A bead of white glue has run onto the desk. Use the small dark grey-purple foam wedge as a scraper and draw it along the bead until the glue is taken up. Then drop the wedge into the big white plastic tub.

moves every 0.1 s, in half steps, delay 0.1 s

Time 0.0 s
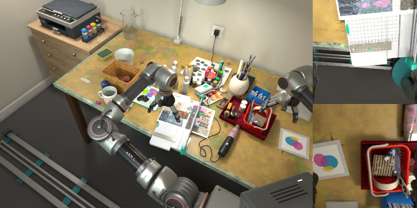C549 R646712420500600500414500550126t500425645i523574647m500574647r477574647e660667336 L513722426500600500587500450126t500576645i523426647m500426647r477426647e453688375

hold
Li500498499r500498499
Li500490495r500490495
Li500486493r500486493
Li500481489r500481489
Li500485491r500485491
Li500488492r500488492
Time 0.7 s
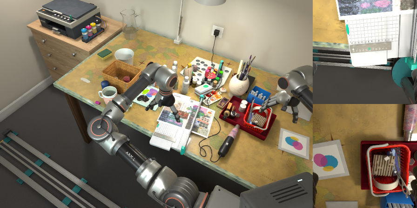C549 R646712420500600500414500550126t500425645i523574647m500574647r477574647e660667336 L513722426500600500587500450126t500576645i523407636m500426647r477407636e453688375

Li500491493r500491493
hold
hold
B500502500
B500507500
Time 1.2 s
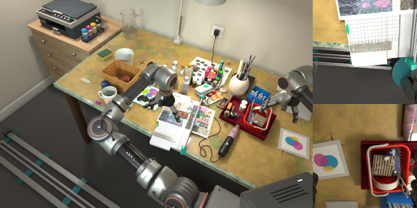C549 R646712420500600500414500550126t500425645i523574647m500574647r477574647e660667337 L513722426500600500587500450126t500576645i523398629m500426647r477398629e452688375

B500515500
B500523500
B500531500
B500537499
B500543499
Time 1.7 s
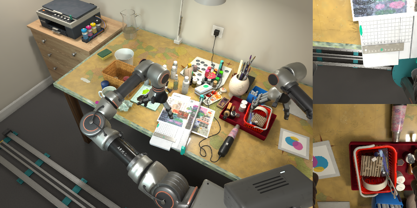C549 R635712427500600500414500550126t500425645i523574647m500574647r477574647e648667343 L501722433500600500587500450126t500576645i523398629m500426647r477398629e441688382

B500549500
B500554500
B501558499
B501562499
B499565500
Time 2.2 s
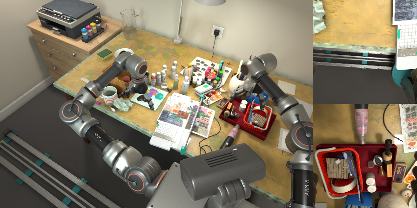C549 R612712441500600500414500551126t500425645i523574647m500574647r477574647e628667355 L478722447500600500587500450126t500576645i523398629m500426647r477398629e421688394

B499568500
B501570499
B501570499
B500570499
B499569499
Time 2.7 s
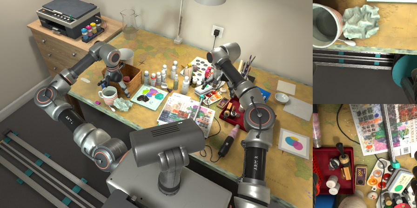C549 R579712460500600500414500551126t500425645i523574647m500574647r477574647e595667374 L446722467500600500586500450126t500576645i523398629m500426647r477398629e388688414

B499568499
B501565500
B500562500
B499558500
B500554499
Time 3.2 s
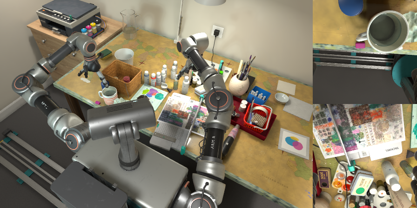C549 R548712478500600500414500551126t500425645i523574647m500574647r477574647e563667393 L415722485500600500586500450126t500576645i523398629m500426647r477398629e356688432

B500548499
B500542500
B500536500
B500530500
B500522500
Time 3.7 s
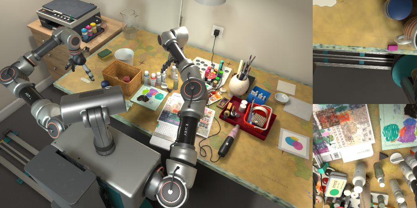C549 R527712490500600500414500551126t500425645i523574647m500574647r477574647e541667406 L394722497500600500586500449126t500576645i523398629m500426647r477398629e335688446

B500515500
B500507499
hold
hold
hold
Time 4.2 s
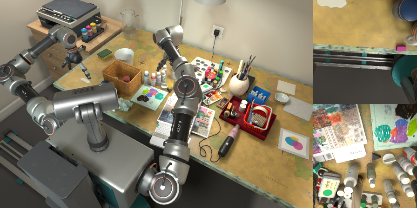C549 R523712493500600500414500551126t500425645i523574647m500574647r477574647e535667409 L390722500500600500586500449126t500576645i523398629m500426647r477398629e329688450

hold
R500500500 L502502501500498500500m500501500
R509500489 L524500502500488500500t500494500m500506500
R519500479 L553500505497476501500t500488500m500512500e528474528
R531500467 L586500508496464500500t500489500m500511500e548462544
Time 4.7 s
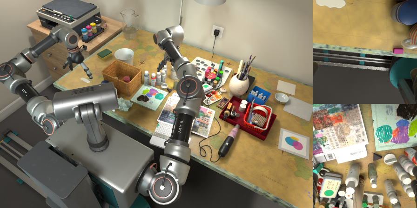C549 R525712490500600500414500551126t500425645i523574647m500574647r477574647e541665407 L395722501500600499591500458119t500570646i523398629m500433647r477398629e332685453

R536500458 L607504511496452500500t500490499m500511499e567448553
R538500455 L615502514496446500500t500493500m500511500e577442551
R539498453 L616502512496446500500t500494500m500511500e583446548
R539498453 L616502512496446500500t500494500m500512500e587454546
R539500453 L615502514497446498500t500493499m500512500e591460542
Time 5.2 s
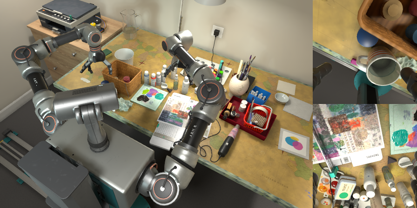C549 R534711479500600500414500551126t500425645i523574647m500574647r477574647e555661398 L423723503500600495600500500092t500559646i523398629m500449647r477398629e349673464

R539500453 L615502514498446499500t500492499m500512500
R538498455 L615502514497446501500t500492499m500512500e596486537
R538498455 L615502514497446498500t500491500m500512500e597498536
R538500455 L615504514497446498500t500491500m500506500
R539500453e540492456 L615502514497446498500t500490500m500505500
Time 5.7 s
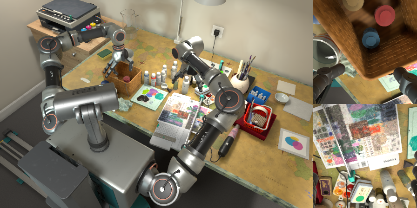C549 R545711467500600500414500551126t500425645i523574647m500574647r477574647e570659386 L455724507503600491587502550064t500548645i523398629m500467647r477398629e376666475

R541498454 L615500514497446498500t500491500m500504500
R539498453 L615500514498446499500t500489500
R538500455 L615502514497448501500t500492500m500501500
R538500455 L615502514496448500500t500495499i500501501m500511497r500501501
R539500453e530498453 L612502514497446498500t500499500i500499500m500501500r500499500
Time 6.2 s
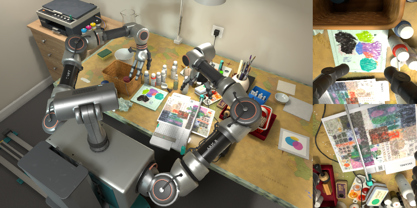C549 R556711453500600500414500551126t500425645i523574647m500574647r477574647e583659371 L490725510507599489547506588044t500535645i523398629m500473646r477398629e412667478

R539500453 L597502512498440499500t500498500m500500501
R538498455 L583508509497440501500t500492499i500502502m500507499r500502502
R538498455 L581528508498458499500t500498500i500501500m500498500r500501500
R537500457 L582552506501478498500t500498500i500499499r500499499
R530500464 L558558504m500494501
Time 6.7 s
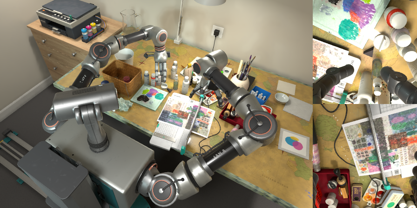C549 R566711441500600500414500551126t500425645i523574647m500574647r477574647e589659360 L513730512511599490507510599037t500531644i523400631m500476646r477400631e433673475

R521500475 L528552500503498499500i500496496r500496496
R508498486e504496486 L504530500i500497497r500497497
L499510502
R500500500 L499500502i500497497r500497497
hold
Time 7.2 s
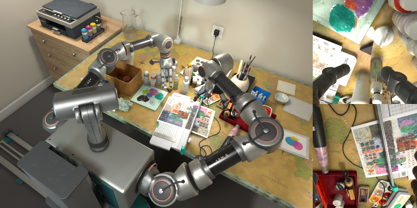C549 R570711436500600500414500551126t500425645i523574647m500574647r477574647e592660354 L519739512512599491505509600041t500531645i523399631m500472647r477399631e441681474

hold
hold
L502520501
L504540500498498499500
L508556498499498497500
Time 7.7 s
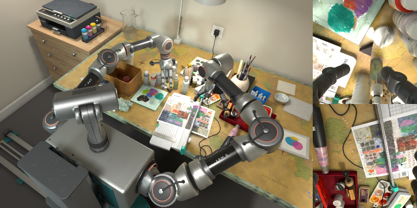C549 R570711436500600500414500551126t500425645i523574647m500574647r477574647e592660354 L519743512512599490504509599041t500531645i523399631m500472647r477399631e441683474

L508562498
L509566496e504526500
L509564496
L507552495
L505540496
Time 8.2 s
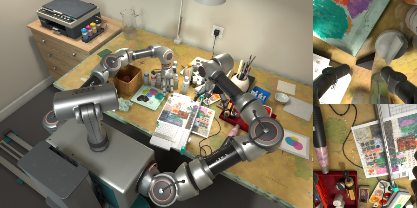C549 R570711436500600500414500551126t500425645i523574647m500574647r477574647e592660354 L522759511513599491504509600041t500531645i523399631m500472647r477399631e442690475

L504526498
L503516499
hold
hold
Lt500500501
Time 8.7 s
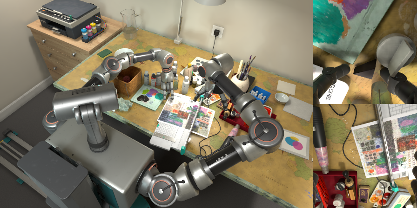C549 R570711436500600500414500551126t500425645i523574647m500574647r477574647e592660354 L522763511513599491504508600041t500530644i523399631m500472647r477399631e443693474

hold
hold
L501504498
L501502498
Lt500501501
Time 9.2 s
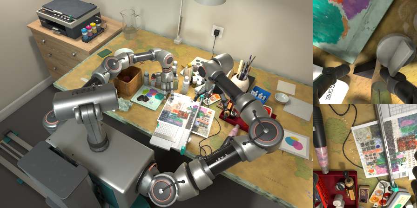C549 R570711436500600500414500551126t500425645i523574647m500574647r477574647e592660354 L522763511513599492504508600040t500530645i523399631m500472647r477399631e443693474

hold
hold
Lt500496500m500507501
Lt500486500
Lt500487500m500508500
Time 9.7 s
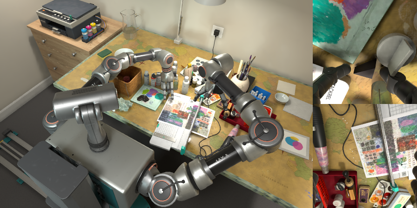C549 R570711436500600500414500551126t500425645i523574647m500574647r477574647e592660354 L522763511513599491504508600033t500527645i523399631m500476648r477399631e443693474

Lm500509499
hold
Lt500494499m500506499
Lt500493499m500507499
Lt500492499m500509498
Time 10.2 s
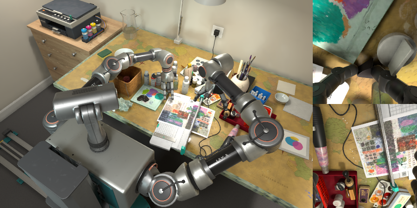C549 R570711436500600500414500551126t500425645i523574647m500574647r477574647e592660354 L523763510513599491504508600015t500517645i523399631m500484647r477399631e443693474

Lt500493499m500509498
Lm500503499
Lm500499500
L500500500m500497500
hold
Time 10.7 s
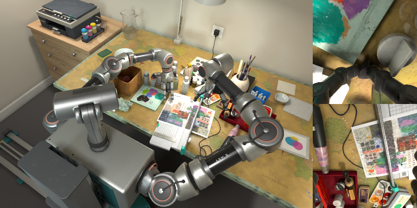C549 R570711436500600500414500551126t500425645i523574647m500574647r477574647e592660354 L522763510513599491504509600007t500511645i523399631m500487646r477399631e443693474

L500498500m500498500
L497488501
L496476502m500499501
L494456503m500501500
L492436507m500502500
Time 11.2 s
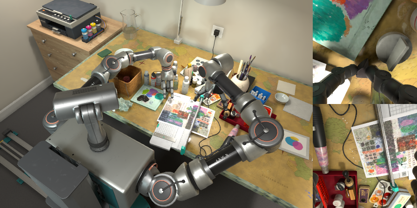C549 R570711436500600500414500551126t500425645i523574647m500574647r477574647e592660354 L522760511513599491504509600010t500510645i523399631m500483647r477399631e443692475

L488408509
L482390511
L472384512
L461390515500504500500
L440420516500522500500
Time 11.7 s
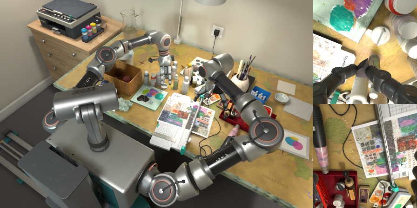C549 R570711436500600500414500551126t500425645i523574647m500574647r477574647e592660354 L515729514514599491505508600009t500510645i523399631m500483648r477399631e437676474

L419454516499542502500
L399478518499556502500
L386494517498562499500e411478518
L379500517498562499500e406484515
L377500516499560502500
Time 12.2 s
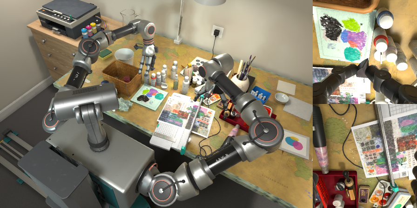C549 R570711436500600500414500551126t500425645i523574647m500574647r477574647e592660354 L487723519508599486553508584009t500510645i523399631m500483648r477399631e415669479

L379500517499562502500
L379502517499562502500
L379502517499562502500
L377502516499562502500
L377500516501560503500
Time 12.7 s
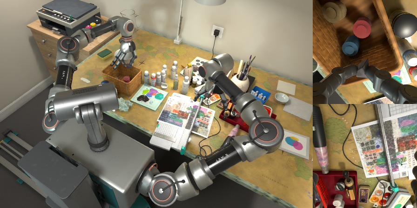C549 R570711436500600500414500551126t500425645i523574647m500574647r477574647e592660354 L457723523499599483589508545009t500510645i523399631m500483648r477399631e395669479

L379500517502560501500
L379502517500562500500e427498483
L380502516499562502500e429500479
L385504514501564503500e432510481
L392508518501566503500e438512480
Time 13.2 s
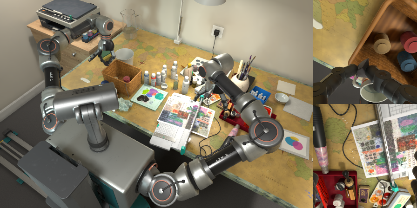C549 R570711436500600500414500551126t500425645i523574647m500574647r477574647e592660354 L423723527491599487599508488009t500510645i523399631m500483648r477399631e373670475

L398512520499560502500e445512479
L403520520499550502500
L401534523502530501500
L397548530
L399562534
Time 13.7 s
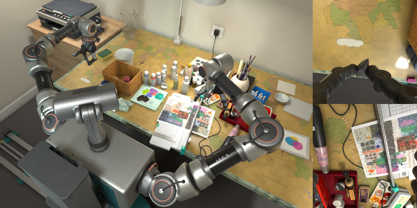C549 R570711436500600500414500551126t500425645i523574647m500574647r477574647e592660354 L394729533486599493585508448009t500510645i523399631m500483648r477399631e357675470

L410574536
L420584534
L429588530
L454582519
L478570510
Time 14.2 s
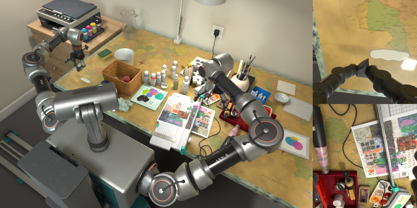C549 R570711436500600500414500551126t500425645i523574647m500574647r477574647e592660354 L372751542486599492585508448009t500510645i523399631m500483648r477399631e351686469

L494554503
L502538501
R500500500 L503526499e497518501
L503516499500500500500e497520501
L500510500e500508500
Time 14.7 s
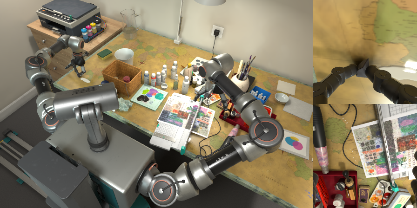C549 R570711436500600500414500551126t500425645i523574647m500574647r477574647e592660354 L370763543486599492585508448009t500510645i523399631m500483648r477399631e351692470

hold
hold
hold
L506500494
L513500486
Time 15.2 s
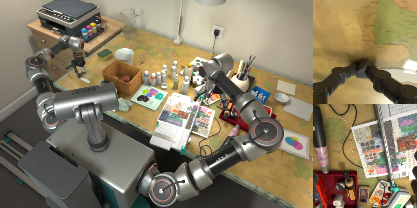C549 R570711436500600500414500551126t500425645i523574647m500574647r477574647e592660354 L370763543486599492585508448009t500510645i523399630m500483648r477399630e351693470

L516500484
L518500485
L519500488
L519500488
L521500487
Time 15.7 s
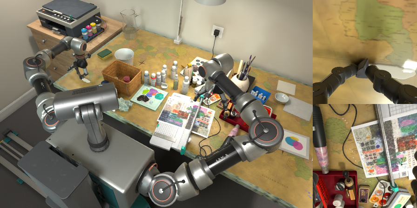C549 R570711436500600500414500551126t500425645i523574647m500574647r477574647e592660354 L375763539485599493585509448009t500510645i523399630m500483648r477399630e349692469

L521500487
L520500489
L520500489
L521500487
L521500487
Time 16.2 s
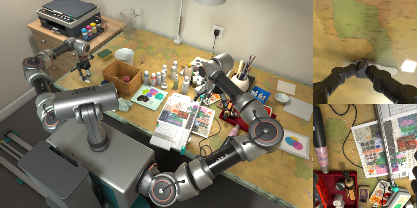C549 R570711436500600500414500551126t500425645i523574647m500574647r477574647e592660354 L381763535485599493585509448009t500510645i523399630m500483648r477399630e349692469

L520500489
L521500487
L521500487
L520500489
L520500489
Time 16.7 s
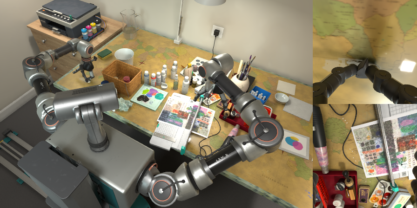C549 R570711436500600500414500551126t500425645i523574647m500574647r477574647e592660354 L387763532485599493585509448009t500510645i523399630m500483648r477398630e349692469

L521500487
L519500490
L516500496
L505500503
L491500511
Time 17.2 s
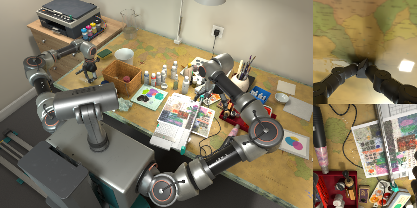C549 R570711436500600500414500551126t500425645i523574647m500574647r477574647e592660354 L392763530485599492585509448009t500510645i523398630m500483648r477398630e350692470

L482500515
L479502513
L479502513
L479500513
L480500511
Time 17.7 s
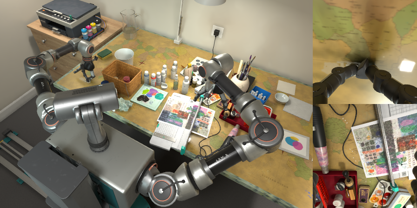C549 R570711436500600500414500551126t500425645i523574647m500574647r477574647e592660354 L387763534486599492585508448009t500510645i523398630m500483647r477398630e350692470

L480500511
L479500513
L479500513
L479500513
L480500511
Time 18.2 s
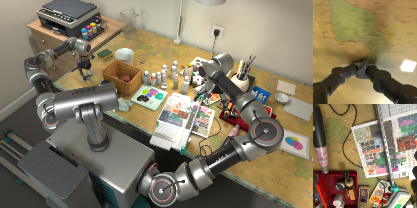C549 R570711436500600500414500551126t500425645i523574647m500574647r477574647e592660354 L380763537486599492585508448009t500510645i523398630m500483647r477398630e350693470

L480500511
L479500513
L479500513
L480500511
L480500511
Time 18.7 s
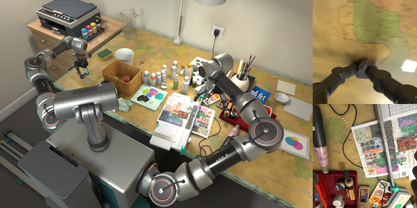C549 R570711436500600500414500551126t500425645i523574647m500574647r477574647e592660354 L375763541486599492585508448009t500510645i523398630m500483647r477398630e350693470

L480500511
L482500511
L485500510
hold
hold
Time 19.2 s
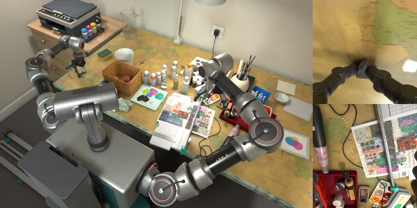C549 R570711436500600500414500551126t500425645i523574647m500574647r477574647e592660354 L370763543486599492585508448009t500510645i523398630m500483647r477398630e351694470

L500500500
hold
hold
L506500494e498494499
L513500489e497494498
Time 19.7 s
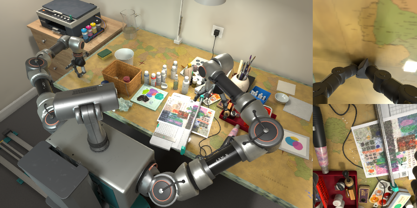C549 R570711436500600500414500551126t500425645i523574647m500574647r477574647e592660354 L371763543486599492585508448009t500510645i523398630m500483647r477398630e351694470

L517500487e494492494
L516500484e491496492
L516500484
L515502483
L516500484
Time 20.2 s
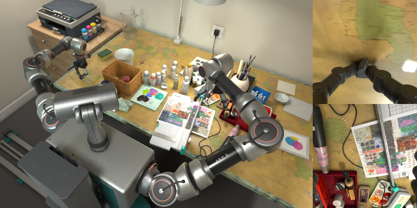C549 R570711436500600500414500551126t500425645i523574647m500574647r477574647e592660354 L375763538485599493585509448009t500510645i523398630m500483647r477398630e349692469

L517500482
L518500485
L519500488
L520500489
L520500489
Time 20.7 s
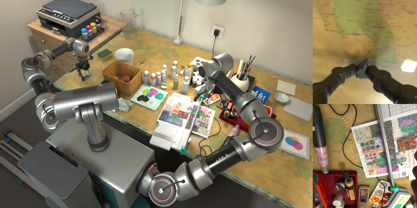C549 R570711436500600500414500551126t500425645i523574647m500574647r477574647e592660354 L380763535485599493585509448009t500510645i523398630m500483647r477398630e348692468

L521500487
L519498488
L513486494
L506474501
L506458506
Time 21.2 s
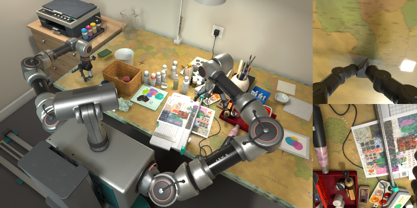C549 R570711436500600500414500551126t500425645i523574647m500574647r477574647e592660354 L385760532486599493585509448009t500510645i523398630m500483648r477398630e348691468

L509440508
L516422509
L521412512e523464509
L532412521e538458515
L545420531502500501500
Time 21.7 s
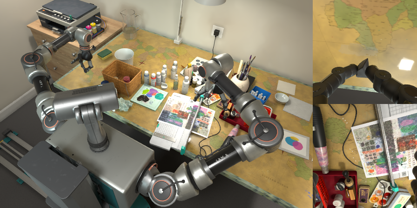C549 R570711436500600500414500551126t500425645i523574647m500574647r477574647e592660354 L388742535486599493585508448009t500510645i523398630m500483648r477398630e351686469

L559436539508500498500
L569454545516500496500
L576470549521500496500
L579484551521502496500
L581494552518502497500
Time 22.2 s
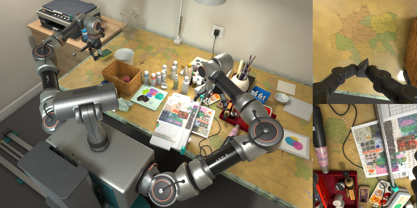C549 R570711436500600500414500551126t500425645i523574647m500574647r477574647e592660354 L409728548489599506585513449009t500510645i523398630m500483648r477398630e369678476

L583496553518500497500
L583498553519500495500
L580498553520502493500
L578502552522502494500
L578510550524500495500
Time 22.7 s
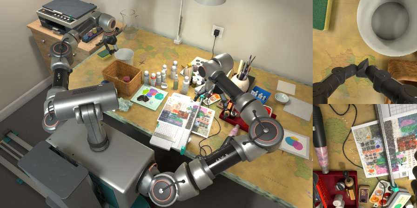C549 R570711436500600500414500551126t500425645i523574647m500574647r477574647e592660354 L429727562493598521585517451009t500510645i523398630m500483648r477398630e385678481

L571532546516500496500
L559554539509500496500
L536560526505500499500
L515552514
L502528504
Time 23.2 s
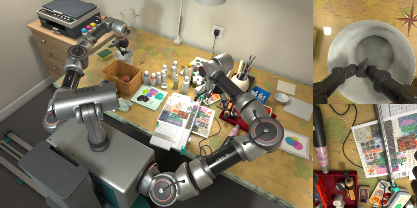C549 R570711436500600500414500551126t500425645i523574647m500574647r477574647e592660354 L445739572495595531586519453009t500510645i523398630m500483648r477398630e403686484

L500508500
hold
hold
Lt500507500i500499499r500499499
L500498500t500514500m500497499
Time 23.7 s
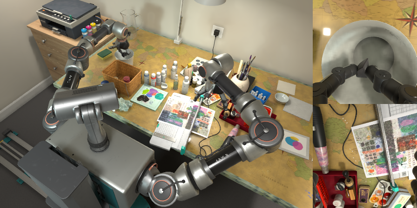C549 R570711436500600500414500551126t500425645i523574647m500574647r477574647e592660354 L445740572496595531586519453009t500510645i523398630m500483647r477398630e402686484

L498482496t500522500m500490499
L498460492t500522499m500486499
L497438485t500511500m500491500
L495424476t500502500
L491420464e465446484
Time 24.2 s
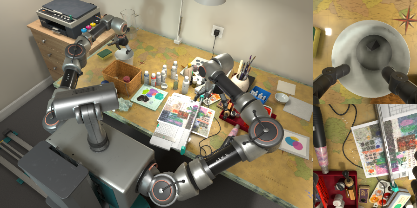C549 R570711436500600500414500551126t500425645i523574647m500574647r477574647e592660354 L444729569496595531586519453043t500533645i523399630m500472647r477399630e400682483

L488426454e454448483
L485434443
L483444437
L486458445
L490472462
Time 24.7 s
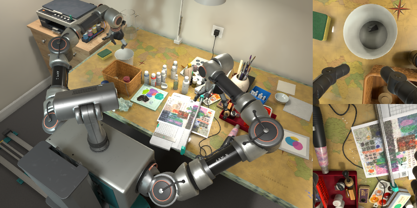C549 R570711436500600500414500551126t500425645i523574647m500574647r477574647e592660354 L440711555496595532586520453041t500530645i523399630m500471647r477399630e387669478

L495486481
hold
L500502500
hold
hold
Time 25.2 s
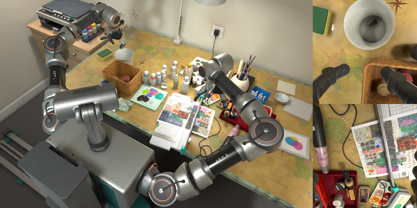C549 R570711436500600500414500551126t500425645i523574647m500574647r477574647e592660354 L439709551496595531586519453041t500530645i523399630m500471647r477399630e382667477

hold
hold
hold
hold
hold
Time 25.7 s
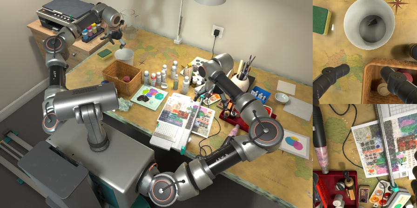C549 R570711436500600500414500551126t500425645i523574647m500574647r477574647e592660354 L439709551496595531586519453041t500530645i523399630m500471647r477399630e382667477

hold
hold
hold
hold
hold
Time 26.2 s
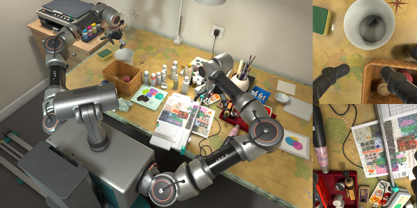C549 R570711436500600500414500551126t500425645i523574647m500574647r477574647e592660354 L439709551496595531586519453041t500530645i523399630m500471647r477399630e382667477

hold
hold
hold
hold
hold
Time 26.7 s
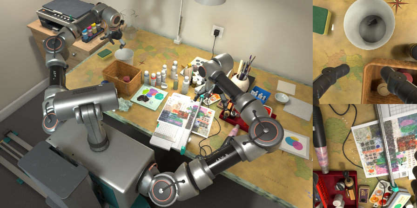C549 R570711436500600500414500551126t500425645i523574647m500574647r477574647e592660354 L439709551496595531586519453041t500530645i523399630m500471647r477399630e382667477

done
